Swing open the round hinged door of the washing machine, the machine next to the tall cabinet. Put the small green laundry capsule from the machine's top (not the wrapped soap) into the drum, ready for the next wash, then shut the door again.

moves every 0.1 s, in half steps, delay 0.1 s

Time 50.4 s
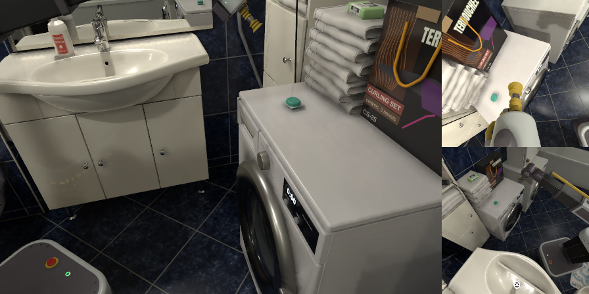C536 R519546404566570474446520418040e463517413

hold
R501504498497498497500
R500514494492494492500
R501522487486490487500
R500528485481486484500
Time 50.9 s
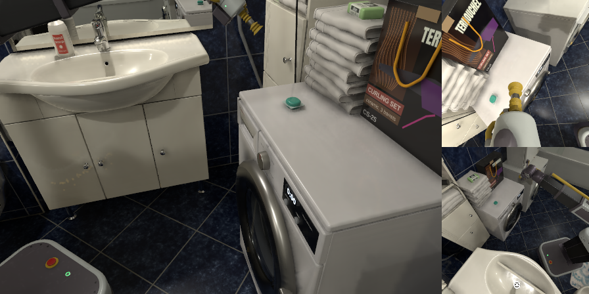C536 R519548403571565473450519415040e461521412

R502532483479484483500
R500536484476482480500
R499536482475480478500
R496536485473480478500
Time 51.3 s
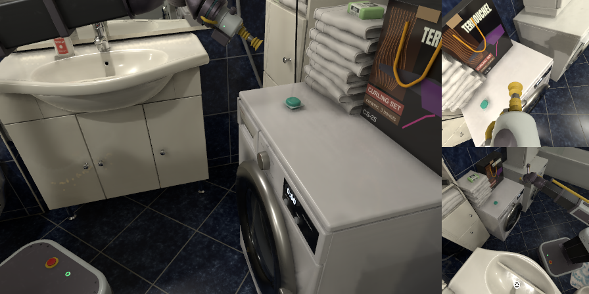C536 R520555399581551473462510408040e456533409

R496536487474478480500
R494534487474478480500
R492532488474478480500
R490532488474478482500
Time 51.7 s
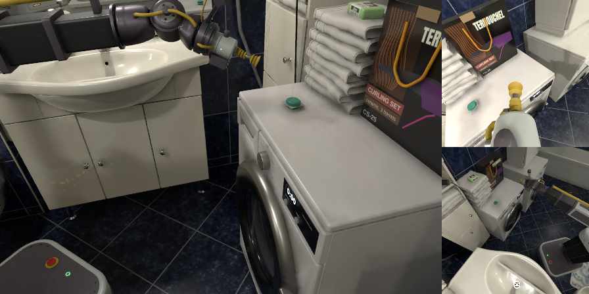C536 R519561397591535478477497403040e450545405

R489534491474476482500
R487534491475474484500
R485534492475474484500
R484532494475474486500
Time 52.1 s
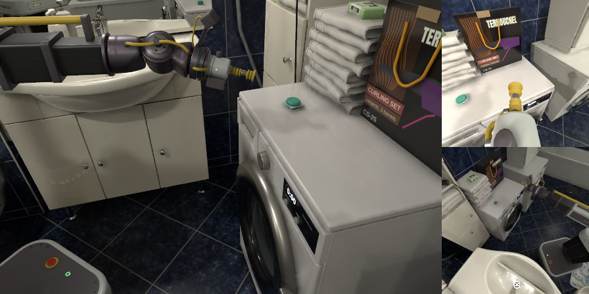C536 R516568395597521489493482402040e444557399

R482532497475474486500
R482534495476474488500
R481536497476472488500
R479534498476470488500
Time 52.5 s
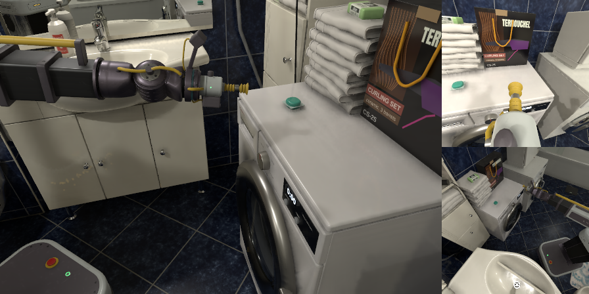C536 R513575394599511504508466406040e440566392

R479534500476472490500
R479534500478474494500
R481530499482478495500
R481524499486480496500
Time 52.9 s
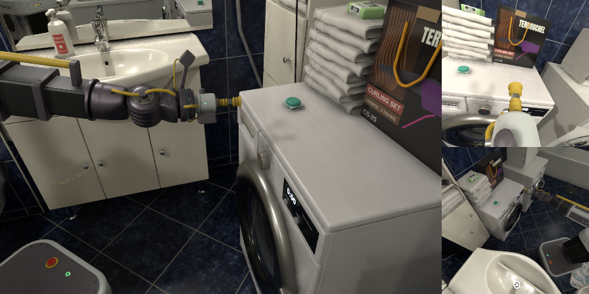C536 R509581394598507520521452415040e437573385

R487516499491486496500
hold
R500502500498498501500
hold
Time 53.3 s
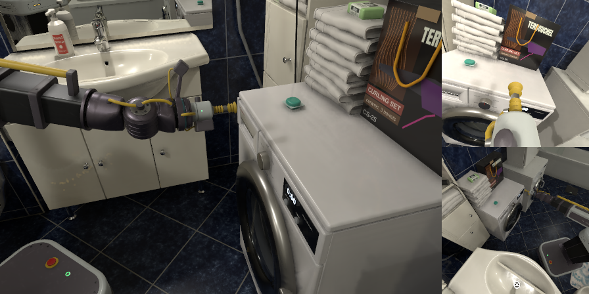C536 R507583394596507526526448419040e436575383

hold
hold
R500506500e500506500
R500516500e500516500
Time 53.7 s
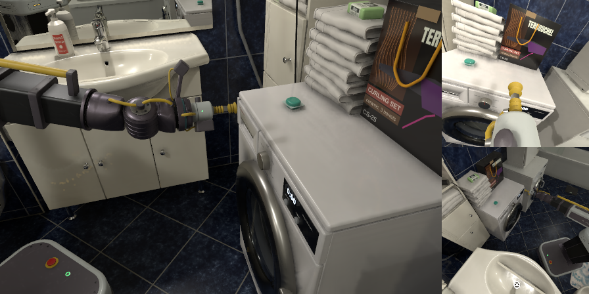C536 R507584394596507526526448419040e436575383

R500528500e500528500
R500538500e500538500
R500546500e500546500
R500556500e500556500
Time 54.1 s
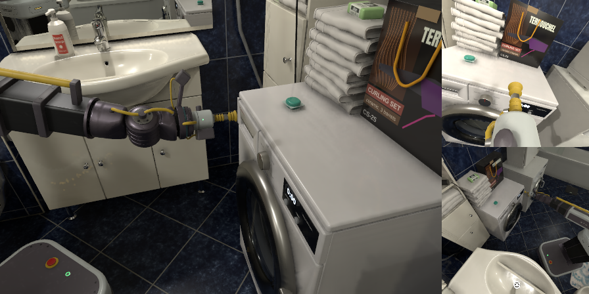C536 R507591394596507526526448419040e436582383

R500558500e500558500
R500554500e500554500
R500550500e500550500
R500548500e500548500
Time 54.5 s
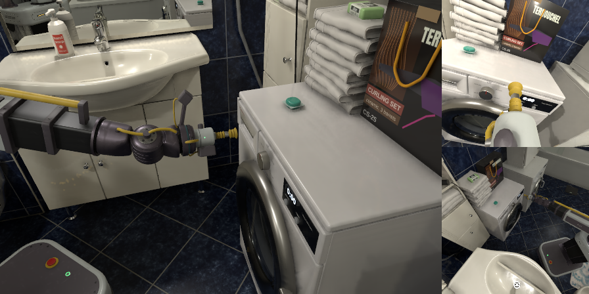C536 R507602394596507526526448419040e436593383

R500548500e500548500
R500548500e500548500
R498548501e500548500
R500548500e500548500
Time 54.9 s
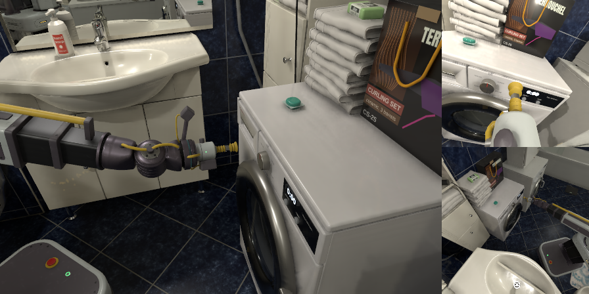C536 R507611394596507526526448419040e436602383

R500548500e500548500
R500548500e500548500
R500546500e500546500
R500546500e500546500
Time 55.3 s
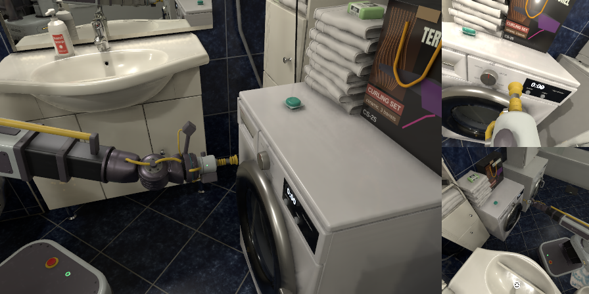C536 R507621394596507526526448419040e436612383

R500544500e500544500
R500540500e500542500
R500544500e500544500
R500546500e500546500
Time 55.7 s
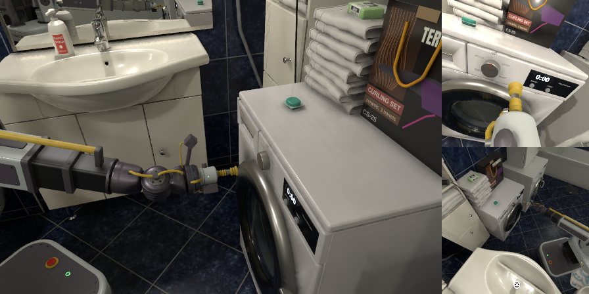C536 R507629394596507526526448419040e436621383

R500542500e500544500
R500534500e500536500
R500524500e500526500
R500512500
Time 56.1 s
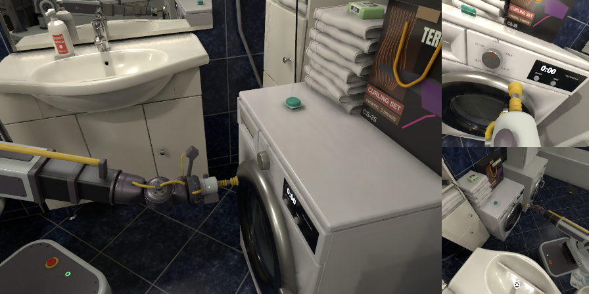C536 R507637394596507526526448419040e436628383

hold
hold
hold
R500502500
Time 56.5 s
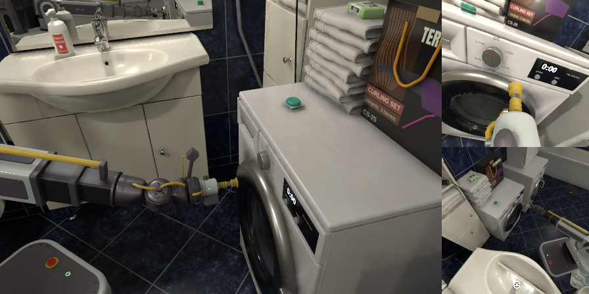C536 R507637394596507526526448419040e436628383

hold
R500502500
R500508500e500508500
R500518500e500518500
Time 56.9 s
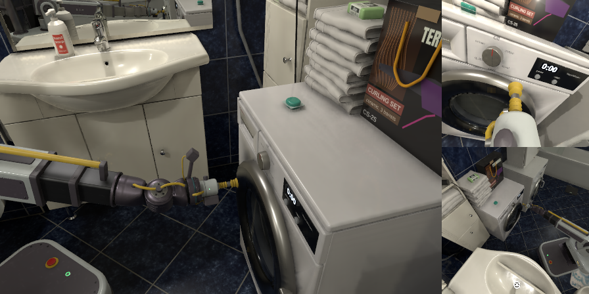C536 R507637394596507526526448419040e436629383

R500530500e500530500
R500538500e500538500
R500548500e500548500
R500558500e500558500
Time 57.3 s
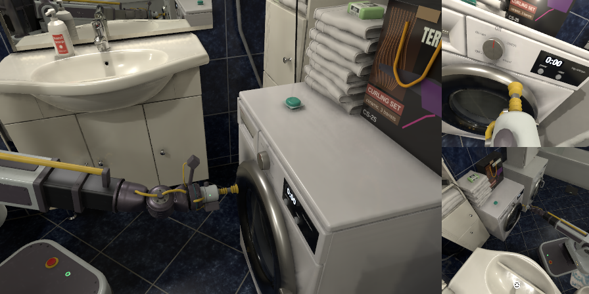C536 R507645394596507526526448419040e436636383

R500558500e500558500
R500554500e500554500
R498548501e500548500
R500552500e500552500
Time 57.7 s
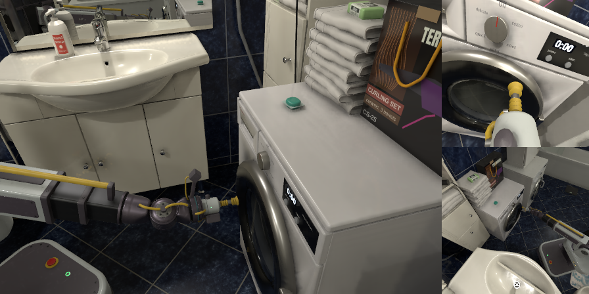C536 R507656394596507526526448419040e436647383

R500550500e500550500
R500548500e500548500
R500544500e500544500
R500544500e500544500
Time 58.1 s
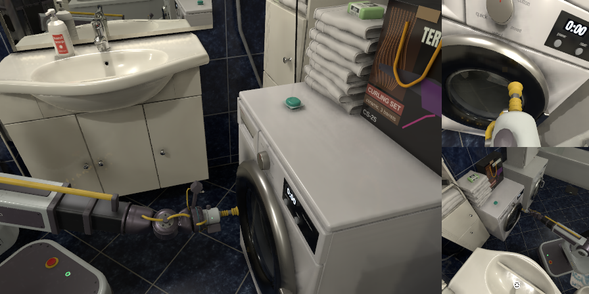C536 R507665394596507526526448419040e436656383

R500542500e500542500
R500544500e500544500
R500544500e500544500
R500542500e500542500
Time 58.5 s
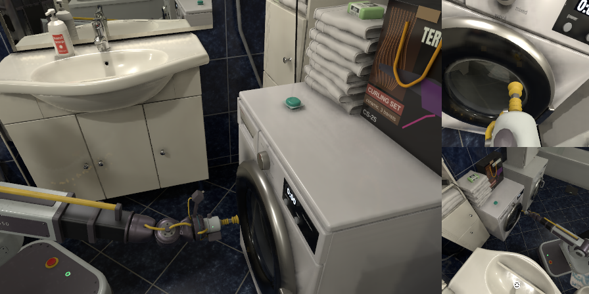C536 R507674394596507526526448419040e436665382

R500540500e500540500
R500540500e500540500
R500538500e500540500
R500542500e500542500
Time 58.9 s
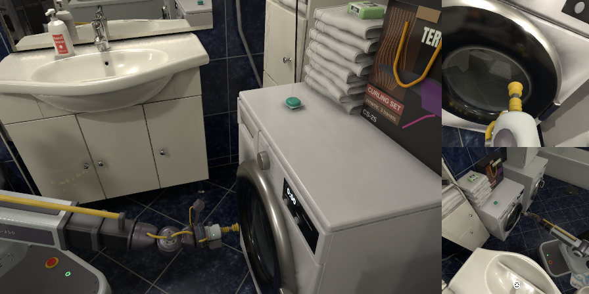C536 R507682394596507526526448419040e436673382

R500544500e500544500
R500542500e500542500
R500534500e500536500
R500522500e498526501
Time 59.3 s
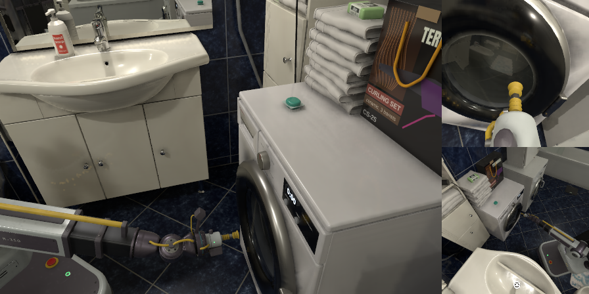C536 R507690394596507526526448419040e436681382

hold
hold
hold
R500502500
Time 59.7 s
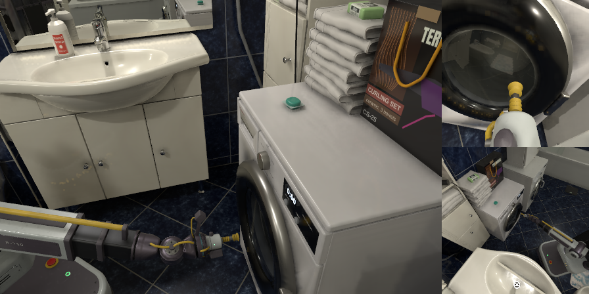C536 R507691394596507526526448419040e436682383

hold
hold
R524500506
R549502513500500500460
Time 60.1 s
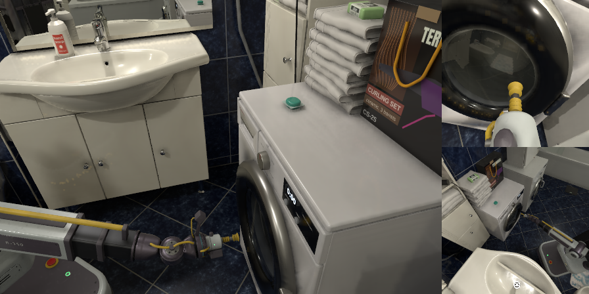C536 R508691394596507526526448419040e437682383

R569502516
R571500518
R560500514
R547502512
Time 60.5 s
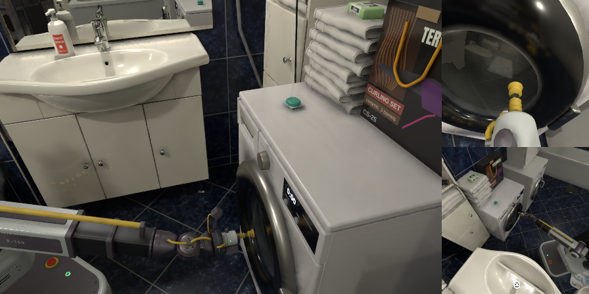C536 R521691397596507526526448419000e450683385

R533502507
R524500506
hold
hold
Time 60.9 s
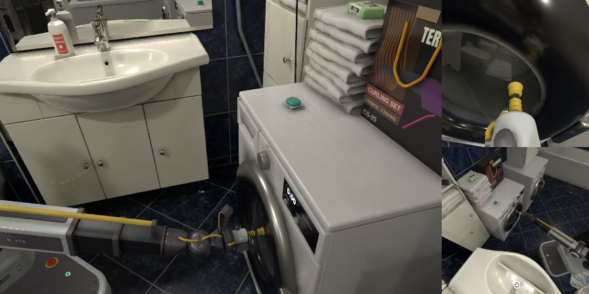C536 R526691398596507526526448419000e455683386

R504498501
hold
hold
R498498499499502502500
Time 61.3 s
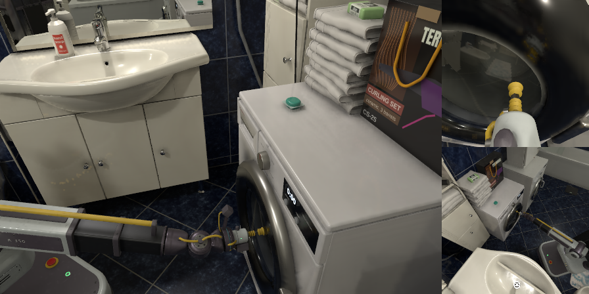C536 R526691398596507526525448419000e455683387

R489498499499504504500
R482498497500508506500
R476498496498510507500
R467498495498512507500
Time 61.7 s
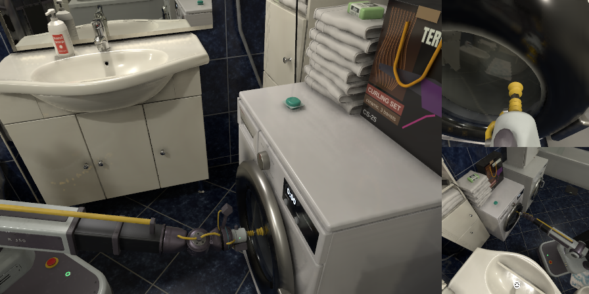C536 R525691398597510521523448418000e453682388

R457498495498512507500
R448498494500516506500
R443498495500522508500
R433500498499526511500
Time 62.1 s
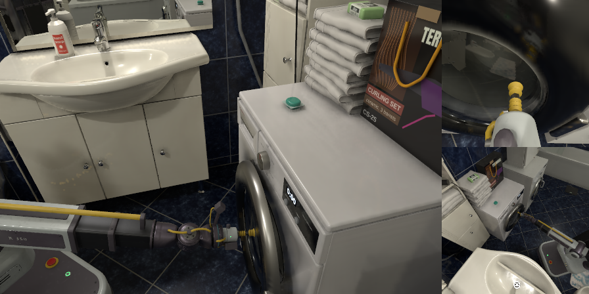C536 R516691397598514511517448416000e444680392

R425500500498532509500
R414500505500536506500
R406500512501540502500
R401500517500540500500
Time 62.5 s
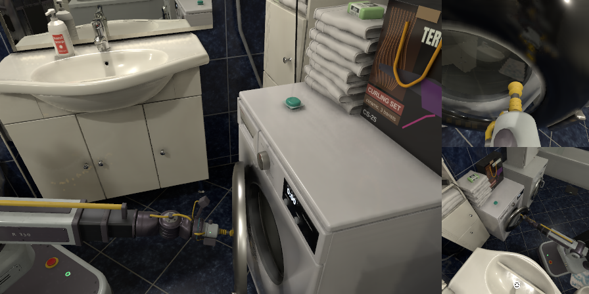C536 R500691397597518487498448415000e429678401

R401500523500540500500
R399500532499540498500
R401500540499540496500
R401500548496538493500
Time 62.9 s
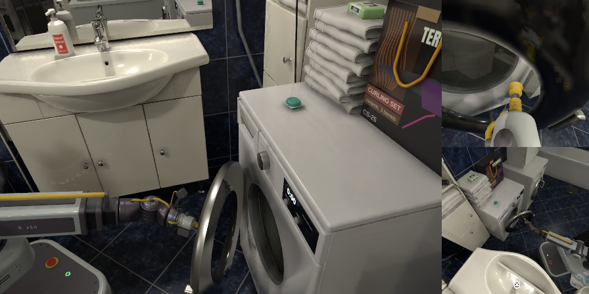C536 R481691403591515461473448419000e413679416

R402500556496538493500
R402500567496538495500
R408500573496538495500
R415500582497536497500
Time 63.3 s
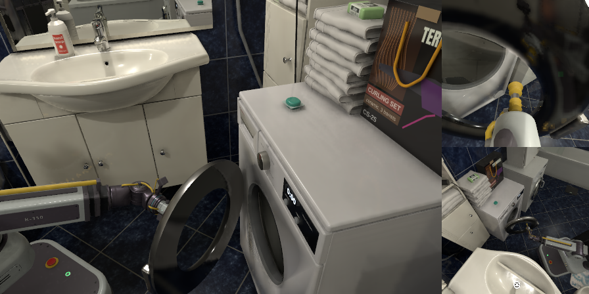C536 R461691415578508438450448430000e402681434

R422500586498534499500
R430500592498532501500
R437500596498532501500
R446500598501530502500
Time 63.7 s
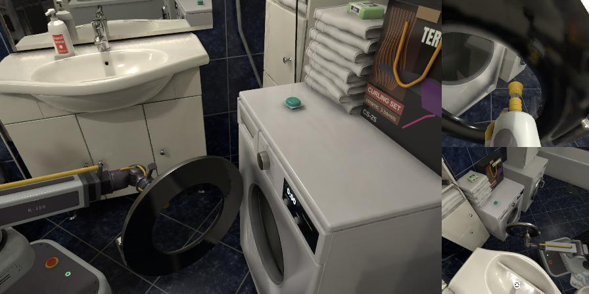C536 R446691433562505421434448445000e398682456

R455500593503528503500
R467502584503526503500
R475502573503522503500
R484502561503518503500
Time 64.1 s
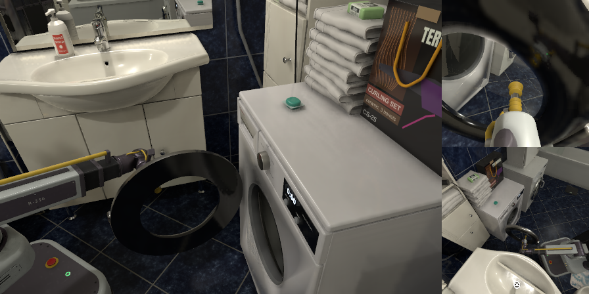C536 R439691449546507411425449458000e400683475

R489500549503514503500
R493500529
R497500511501502502500
hold
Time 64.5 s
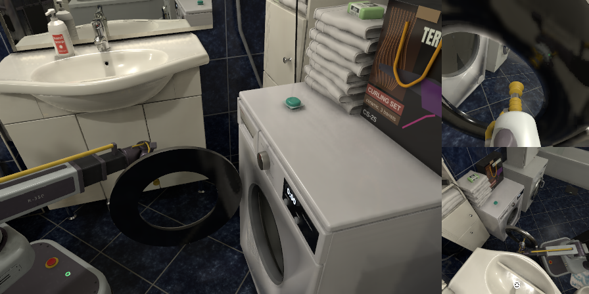C536 R437691456539508408423448463000e402682482

hold
R500500500501498502530
hold
hold
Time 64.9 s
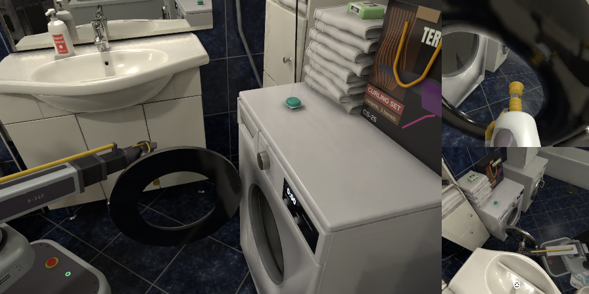C536 R437691456539508408423448463000e402682482

hold
hold
hold
R500500500
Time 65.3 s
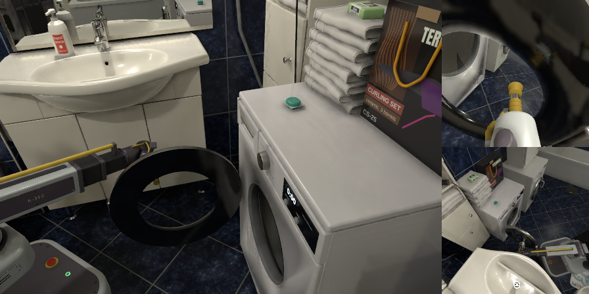C536 R437691456539508408423448462040e401682482

R501498504502494499500
R502496508503490497500
R503494512505486496500
R504494513508484498500
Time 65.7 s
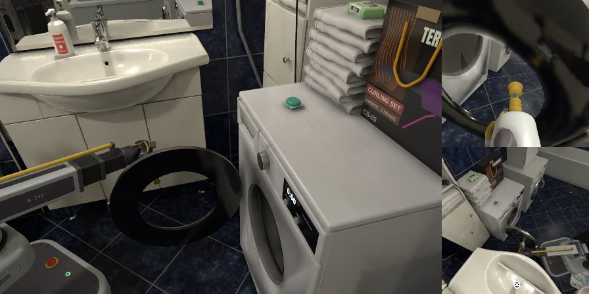C536 R438690457545510411425450457040e400681482

R506492515508482498500
R509492516507478496500
R512492522509476495500
R513492525511472495500
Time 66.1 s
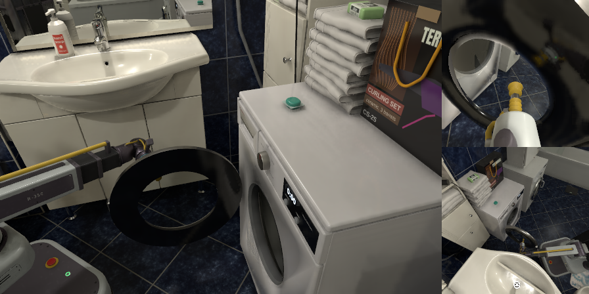C536 R439689461557513419431454444040e395678481

R517492531513468496500
R522490533513464494500
R527490538515462494500
R530490540517458495500
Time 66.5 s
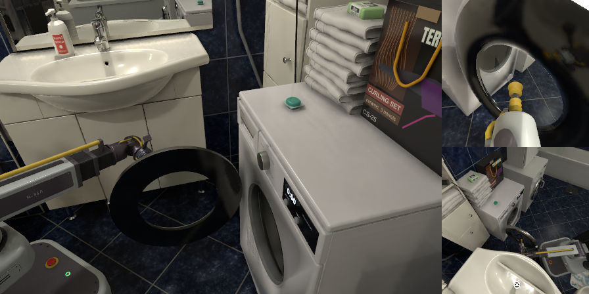C536 R443687467574518436445462426040e391675480

R532488539517458495500
R533484537519458495500
R534482534519458495500
R535480530520458497500
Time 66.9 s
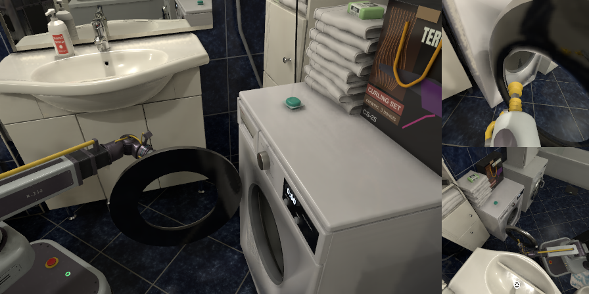C536 R450684475590522462467474409040e390671475

R537476527522460496500
R538466525524460496500
R542454524528462494500
R546442523529466494500
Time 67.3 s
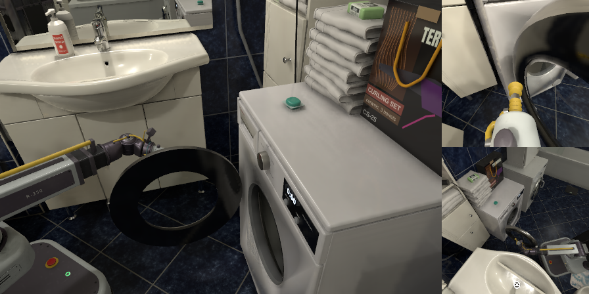C536 R457678480597523490493490401040e393665467

R554422524534474495500
R560408523534482497500
R567398517533492499500
R569394510530502502500
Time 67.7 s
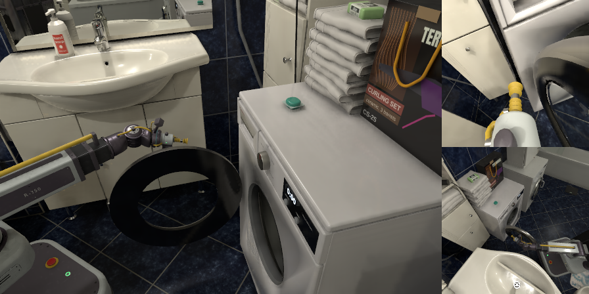C536 R469661484597521508506513401040e403652464

R571392501529510507500
R572394490527516509500
R571396480527520513500
R571400472523524516500
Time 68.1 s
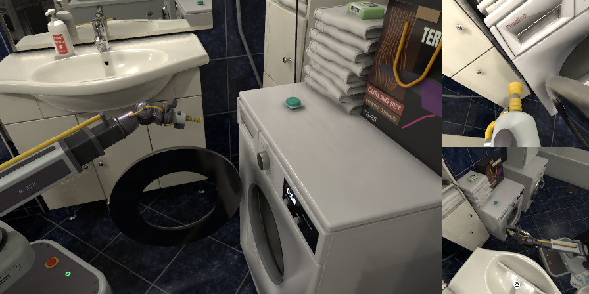C536 R483640483596526504495532405040e417632467

R571402466522524521500
R575404463523524525500
R575412463525524528500
R577418462525524530500
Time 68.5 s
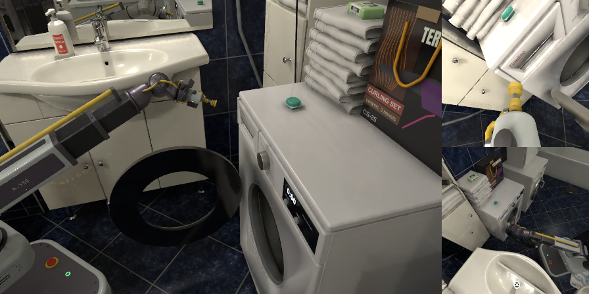C536 R498621476591542494474544414040e434609466

R579426464524520533500
R581434463524518535500
R582446465523516537500
R582454467523514537500
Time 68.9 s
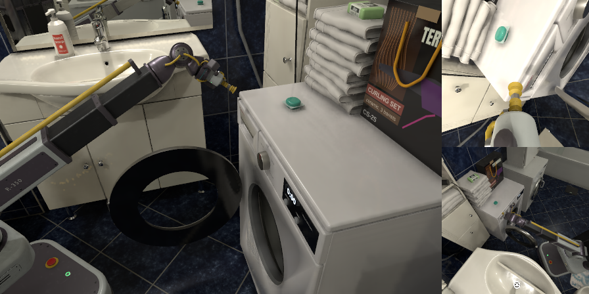C536 R514608469577563492452548426040e456587463

R583466469523512537500
R585470470523510537500
R585478470523510537500
R583482471521508538500
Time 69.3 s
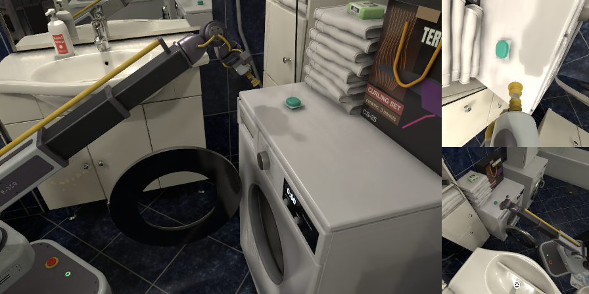C536 R530602463558582498435544438040e481573456

R577486472520506536500
R568486475519506532500
R554490479515504525500
R539492485512502520500
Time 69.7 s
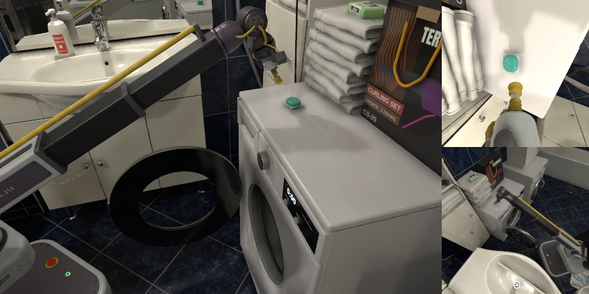C536 R544599458539592507424536446040e503565448

R524496489
R511496495504502505500
R504498499
hold
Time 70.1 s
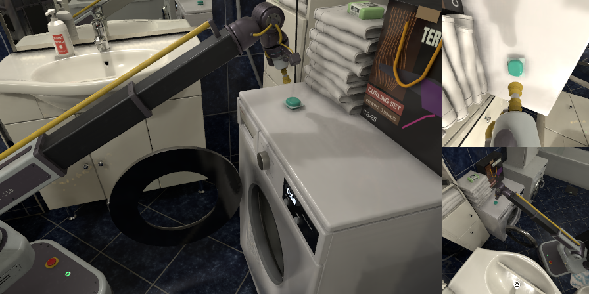C536 R547599457534594510422534447040e509564446

hold
hold
R504524501
R511546501500500500460
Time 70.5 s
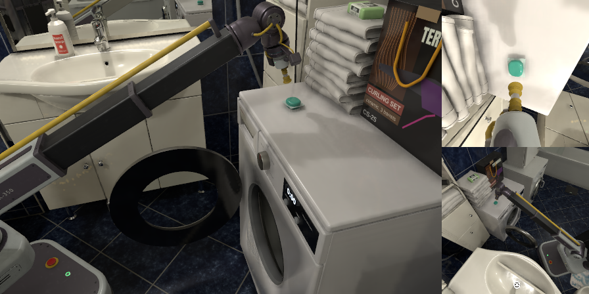C536 R547600457534594510422534447040e509565446

R518562503
R520560505
R518554505
R513542503
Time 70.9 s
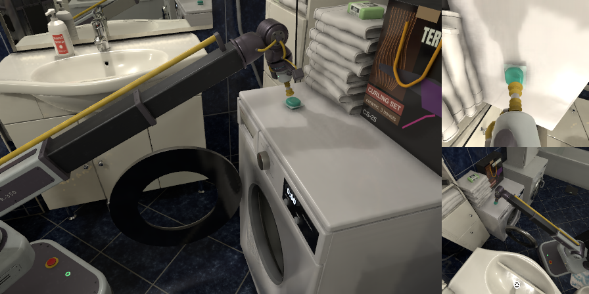C536 R551611458534594510422534447000e512575447

R509528502498500507500
R507518502497500511500
R505510503496500514500
R502508501496500514500
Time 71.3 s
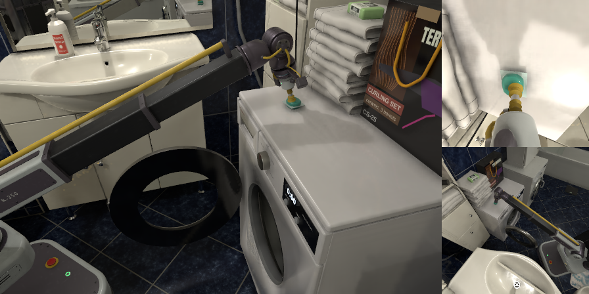C536 R552615458528596508420528447000e516578448

hold
R502504499499500504500
hold
hold
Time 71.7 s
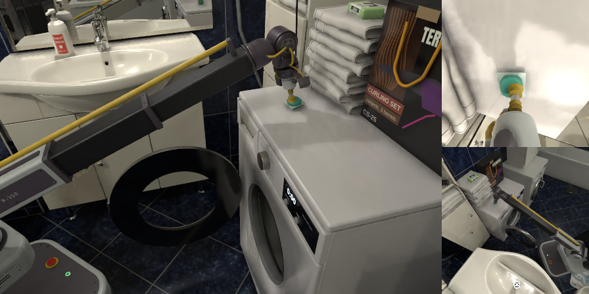C536 R552616458524597507419524447000e518578448

R498484499
R493466498
R482446495500500494500
R468440490501498489500
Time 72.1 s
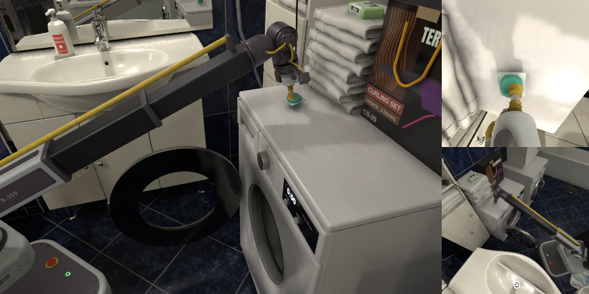C536 R551610458525596507419525447000e517573448

R445442480502498485500
R422450468502498485500
R403464456502500485500
R395476450503500487500
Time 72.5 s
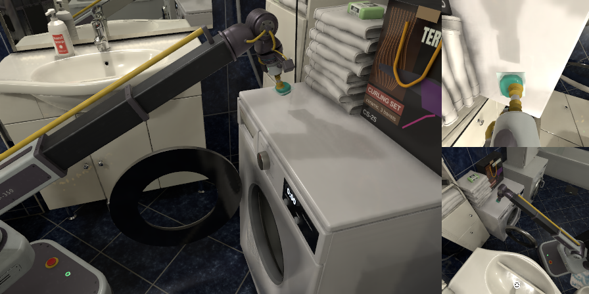C536 R537600452535593509423534446000e499566442

R392494449501500487500
R392508447499500490500
R399532449499500490500
R411552448499500490500
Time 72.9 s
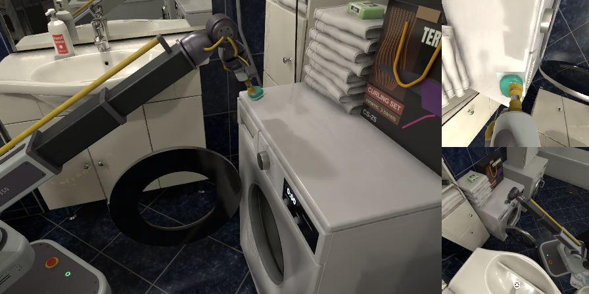C536 R516602441542590509426540446000e474570431

R428576451497500490500
R443592453498500492500
R462606461498500492500
R474612466498500492500
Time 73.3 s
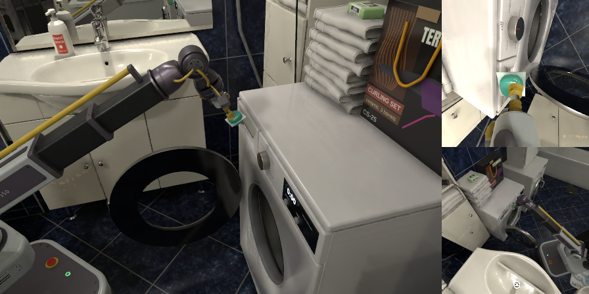C536 R504619432548587508428544446000e459587423

R485618469498500492500
R491618469498500492500
R496618472498500492500
R499618475498500492500
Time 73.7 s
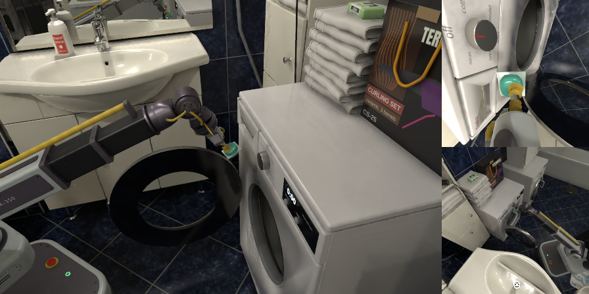C536 R502642426553585507431547445000e454609418

R502620477498500492500
R506620476500502492500
R508618477500502492500
R513616478500500492500
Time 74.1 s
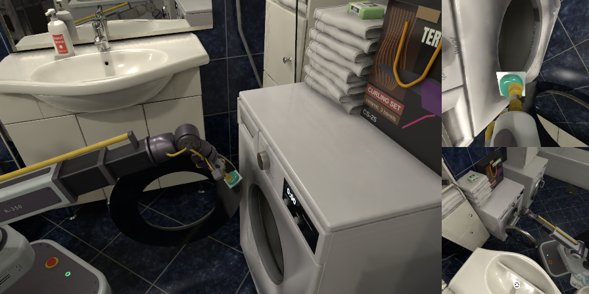C536 R503666421557582506433551446000e451631414

R519616480498500492500
R526616482498500492500
R536616486499500490500
R544612488499500490500
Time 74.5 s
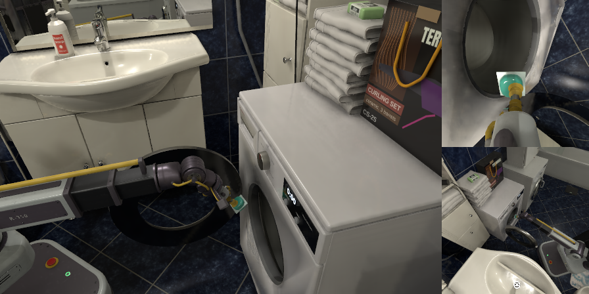C536 R508689418562578506437555445000e454652411

R553606489499500490500
R560604494499500490500
R567600496501500489500
R573596501502500491500
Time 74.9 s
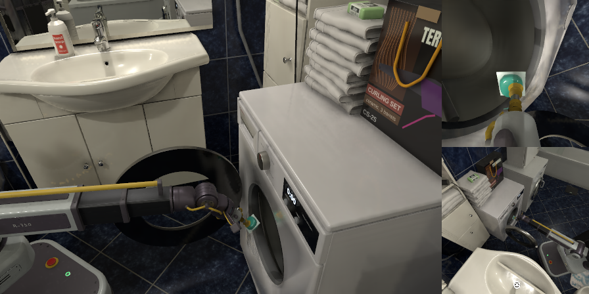C536 R520710417568573506441559445000e463672410

R580590503500500492500
R587586507500498492500
R593574514
R598568518500500500500
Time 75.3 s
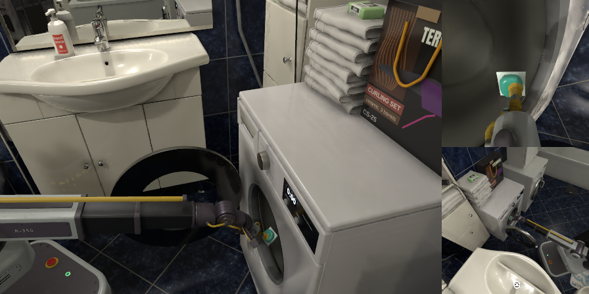C536 R537727418571570507444562445000e478688411

R602562524502502506500
R602560524501504512500
R598562523503506520500
R591570522503508526500
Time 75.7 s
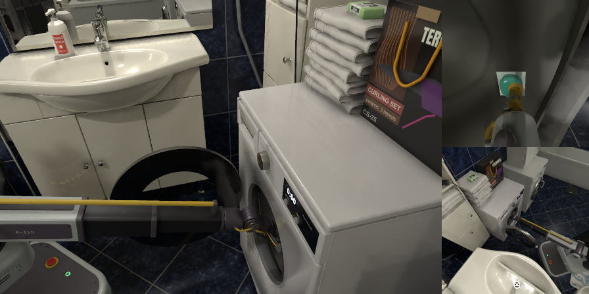C536 R557739423566575506439558447000e501697416

R575574516505510532500
R555572512505510532500
R535560505506510529500
R521550502505510526500
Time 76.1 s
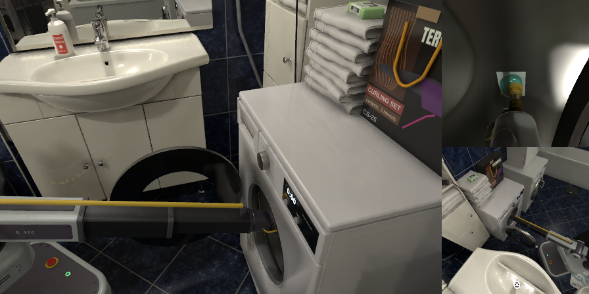C536 R569753425550587505425546453000e520705419

R511538501503508520500
R506532500502506516500
R504526499501504512500
R504520499503504510500
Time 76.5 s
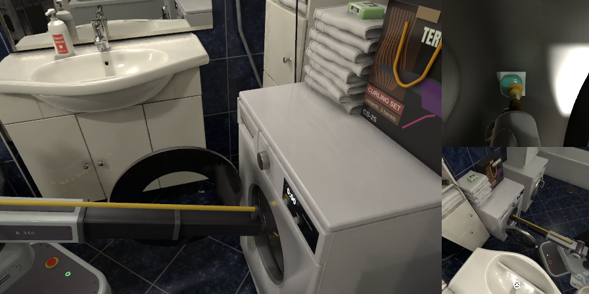C536 R570760425539592505418538458000e527710420

R500512500502502506500
hold
hold
hold
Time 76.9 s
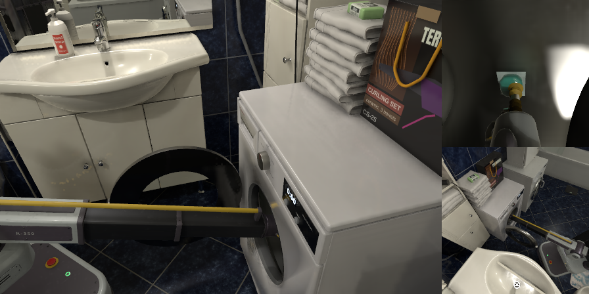C536 R570761425537593505416536459000e528711420

R502502499
R502506499
R500512500
R500512500
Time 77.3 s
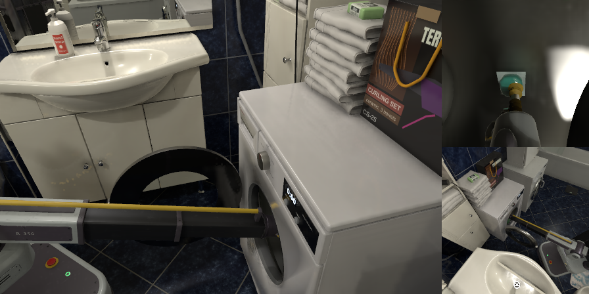C536 R571762425537593505416536459000e529712420

R500512500
R500512500
R498514501
R500500500
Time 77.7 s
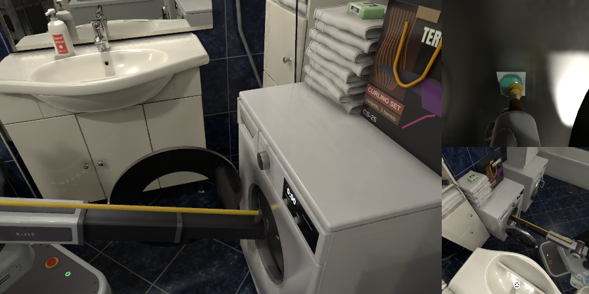C536 R571764425537593505416536459000e529713419

hold
hold
hold
hold
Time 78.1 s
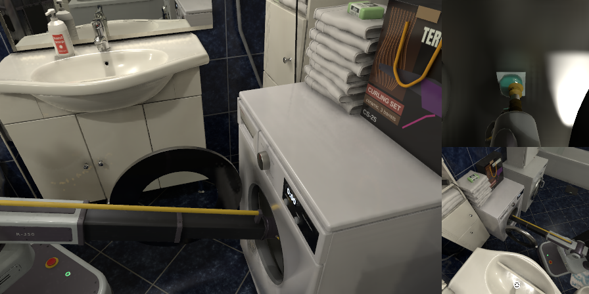C536 R571764425537593505416536459000e529713420

hold
R500500500500500500530
hold
hold
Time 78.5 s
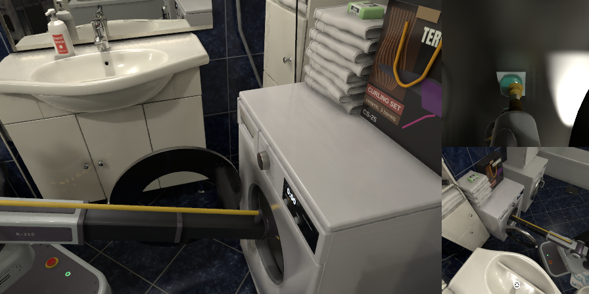C536 R571764425537593505416536459000e529713420

hold
hold
R496486501499498496500
R492462500495494489500
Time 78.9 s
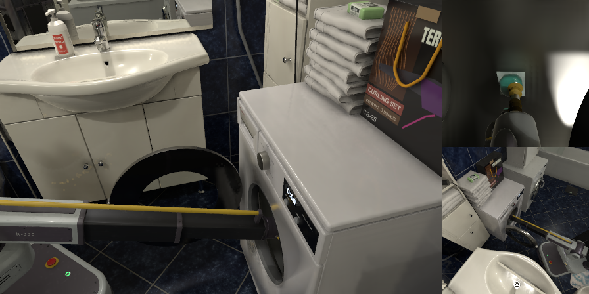C536 R570764425538592505417536458040e528713420

R481436499492488479500
R470418496488482472500
R448406492486480464500
R423400486485478461500
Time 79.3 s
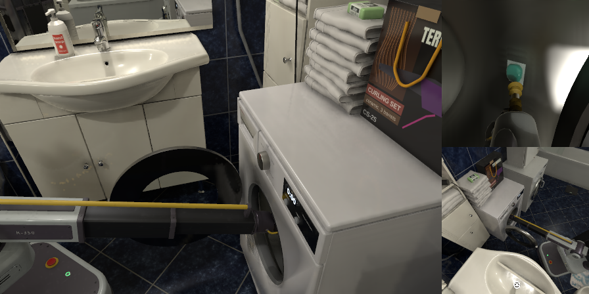C536 R565749424553585504429546447040e515702419

R398410483484478463500
R379424484482478466500
R373428492482482472500
R376424501482484480500
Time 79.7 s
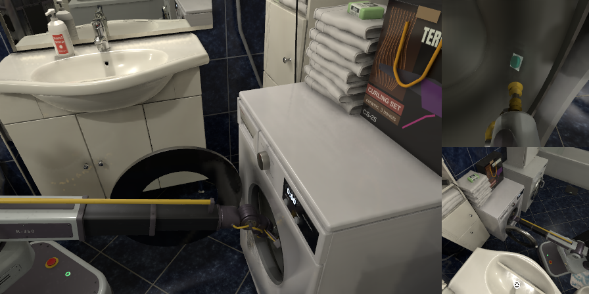C536 R542733422571571503449554432040e484693416

R388408508484488486500
R402394515485490490500
R420382520485492492500
R435372526485492492500
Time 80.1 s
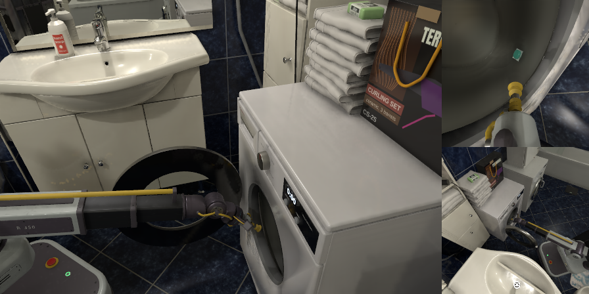C536 R523713424576565502459550423040e462678419

R446368531487492489500
R458366537486490487500
R468366542487490485500
R471366552487490485500
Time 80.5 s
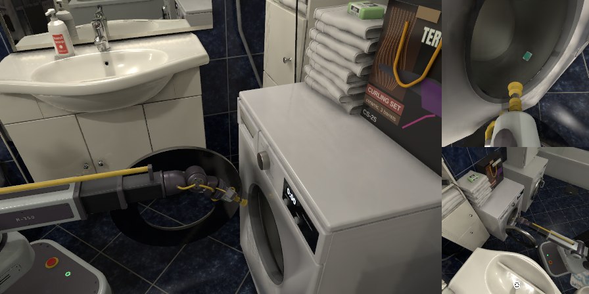C536 R513686431581559501468545417040e450658424

R472370562487490485500
R472376572487490483500
R470388585486488481500
R465398597486486481500
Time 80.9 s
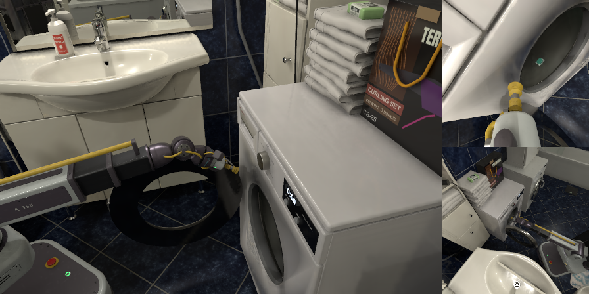C536 R508662445587549502479540411040e442641436

R457414607486484481500
R449432616484484481500
R436460620484482481500
R424484621483482484500
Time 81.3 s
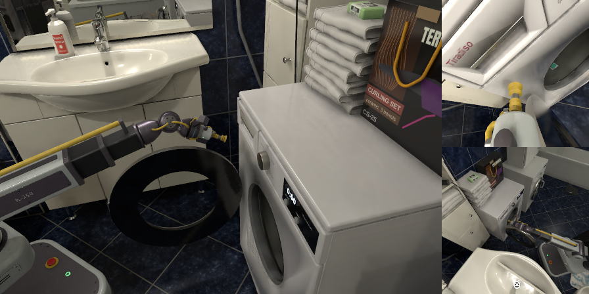C536 R497648467592539507493532406040e431633452

R412518608480482487500
R404548589478484487500
R402576556475488490500
R401596525473494493500
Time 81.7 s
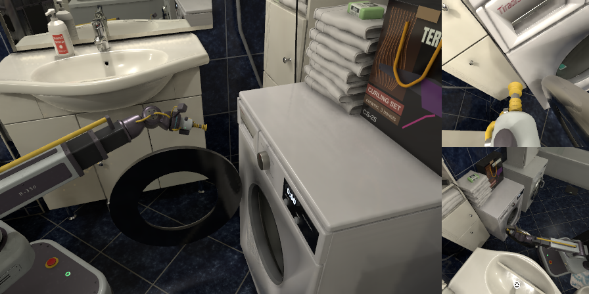C536 R479655485594532511506518402040e414643464

R409610494468502498500
R416616474466512503500
R430608463465522508500
R439594461465534508500
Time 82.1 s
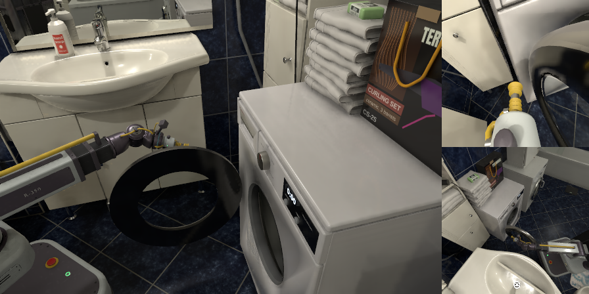C536 R462677481594534498499495400040e398660465

R452574461465542508500
R459556464466546505500
R463538465468548505500
R464526466472550504500
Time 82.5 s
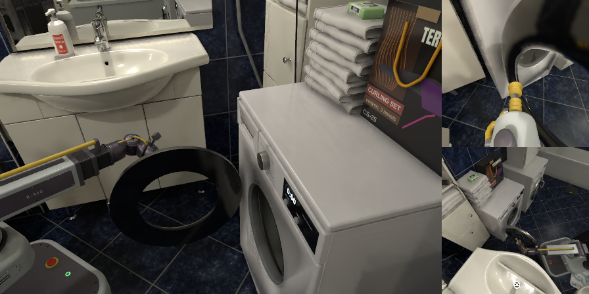C536 R453689474587532463471472408040e394671474

R463514465473550501500
R461510463473552501500
R459504464473552501500
R459502466475550501500
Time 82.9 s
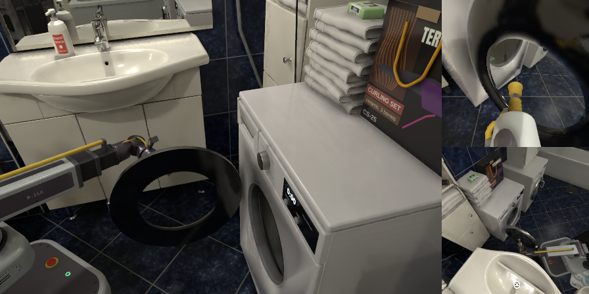C536 R446691467568523431443457430040e396676482

R460498469477546500500
R465498472481540499500
R471496477485534500500
R476498482487526499500
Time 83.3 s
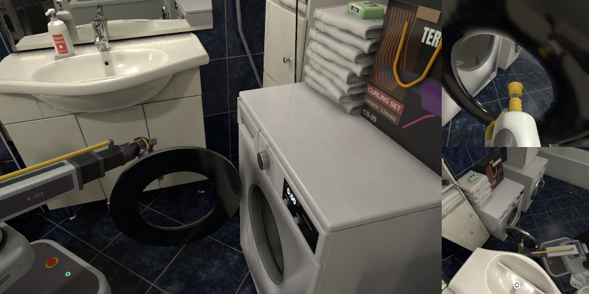C536 R439691461547512412427450454040e400681485

R485498490492518500500
R493500496
hold
hold
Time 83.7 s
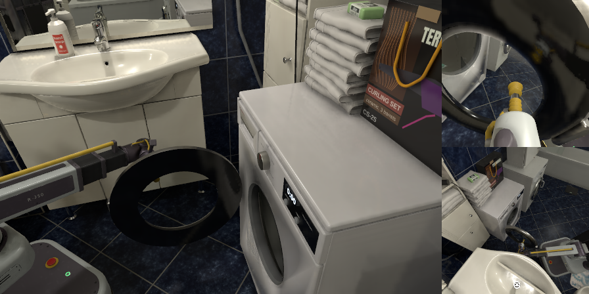C536 R437691460540509409423448462040e401682486

hold
R504500484500498500460
R508500469498494501500
R510500456498490501500
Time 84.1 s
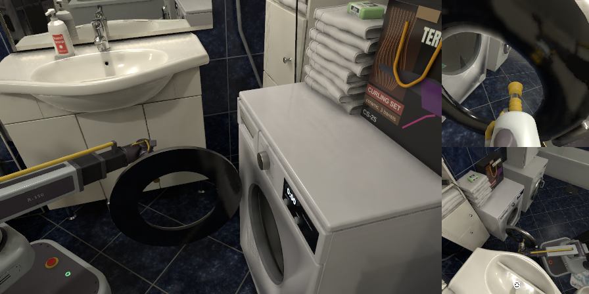C536 R437691457541509409424448461040e401682483

R513500449498488499500
R518498437499484498500
R525498427498478499500
R533498418498472499500
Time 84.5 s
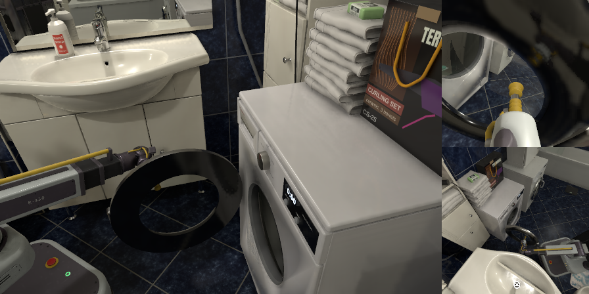C536 R441691445550507414428448454000e399682470

R541498410498468501500
R552498405500466500500
R561498404502466501500
R572498407503466503500
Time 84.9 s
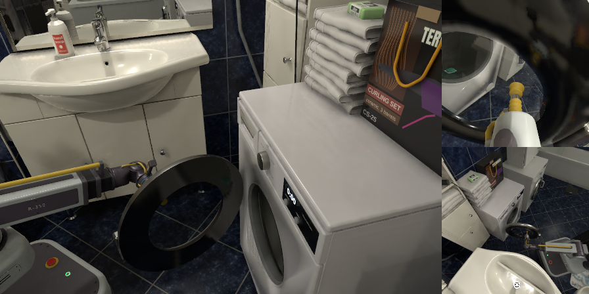C536 R451691427568506427440447439000e398682448

R578498414504466505500
R584498421505466505500
R590498427506464507500
R596496436507464509500
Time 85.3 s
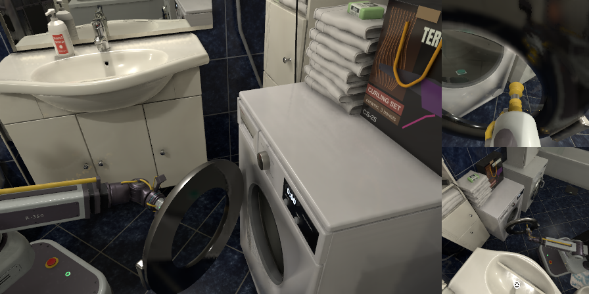C536 R468691410583511446458448426000e405680427

R600496443505462509500
R603496453505460509500
R601496461502460508500
R602496470502460506500
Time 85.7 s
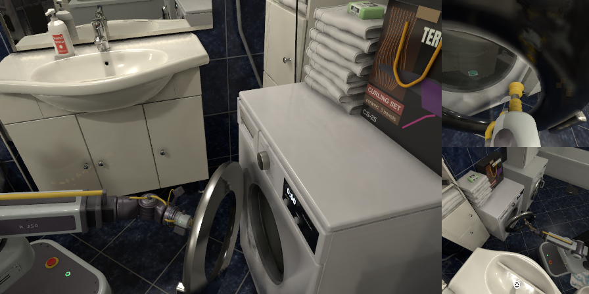C536 R487691400594517470483448416000e418678410

R599496477501460504500
R593496484502462499500
R587496490501464498500
R576498496501468498500
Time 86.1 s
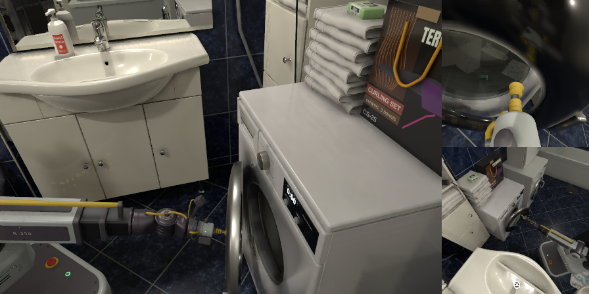C536 R506691397598518496506448415000e434678397

R565498501501472496500
R551498503500478494500
R540500503500482494500
R532500504501486496500
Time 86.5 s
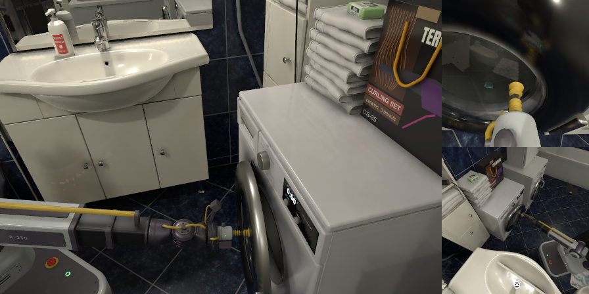C536 R517691397598514513518448417000e445680391

R528500505501488496500
R524500504501490496500
R519500503501492496500
R516500504501494498500
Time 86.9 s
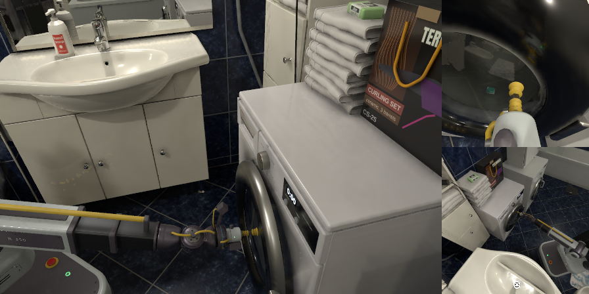C536 R523691398597510521523447418000e451681388

R513500503501494498500
R509500504501494498500
R505500503
R502500501499496498500
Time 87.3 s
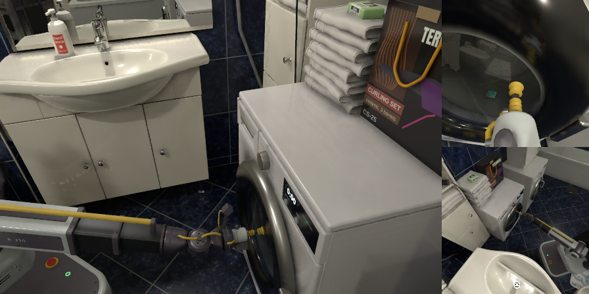C536 R526691398597508525525448419000e455682387

R504500501
R504500501500498500500
hold
hold
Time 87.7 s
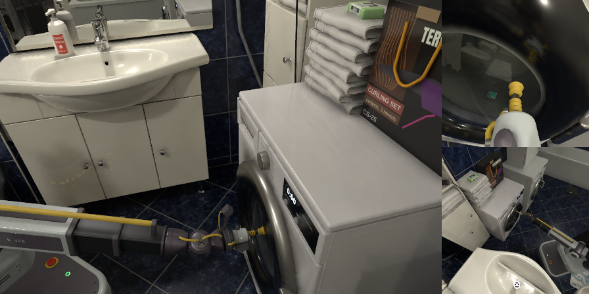C536 R526691398596507527526447419000e455683386

R502500501500502500530
hold
hold
R502502501
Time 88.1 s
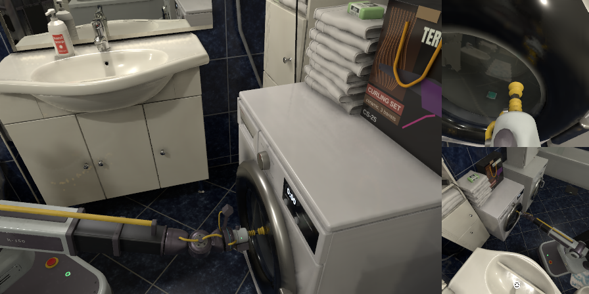C536 R526691398596507526526447419040e455683386

R498502501
R480498501
R457492502
R434488502
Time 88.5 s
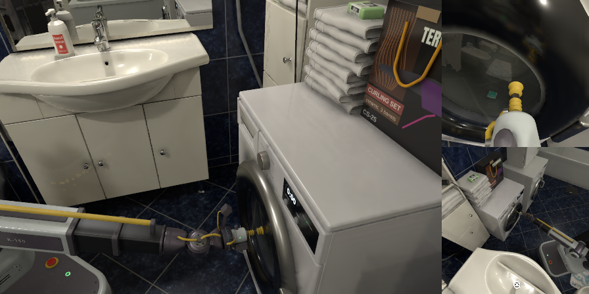C536 R523690399596507526526447419040e452682387

R420484504
R410484504
R410482504
R418484502
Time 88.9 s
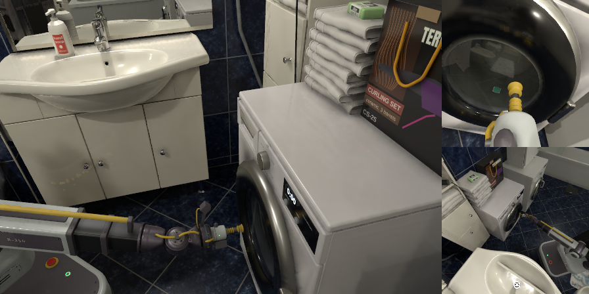C536 R506687399596507526526447419040e435679387

R434488502
R461494502
hold
R498500501
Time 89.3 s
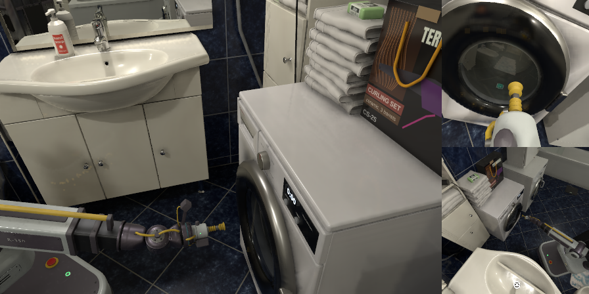C536 R497686399596507526526447419040e426677388

hold
hold
hold
hold
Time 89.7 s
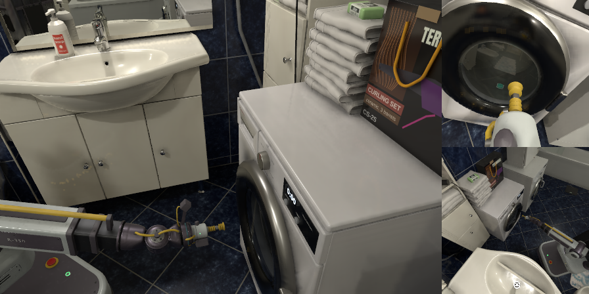C536 R497686399596507526526447419040e426678388

hold
hold
hold
hold
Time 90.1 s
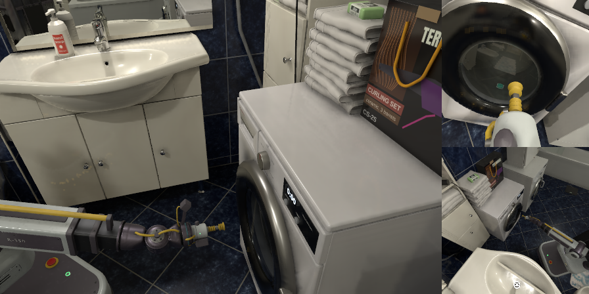C536 R497686399596507526526447419040e426678388

hold
hold
hold
hold
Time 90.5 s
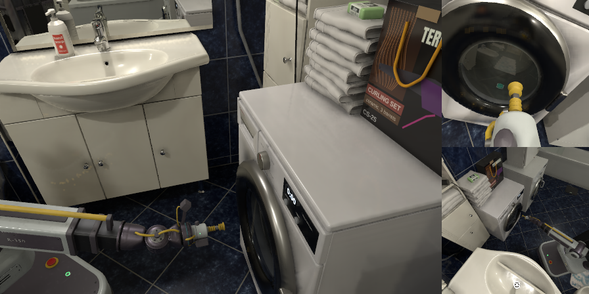C536 R497686399596507526526447419040e426678388

hold
hold
hold
hold
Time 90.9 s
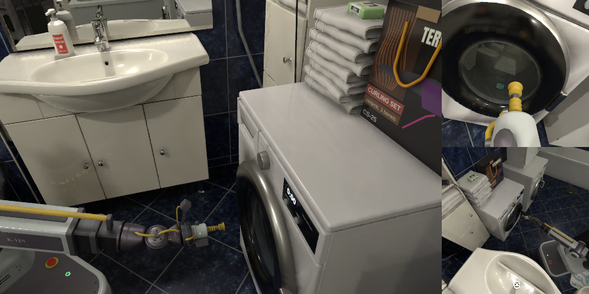C536 R497686399596507526526447419040e426678388

done
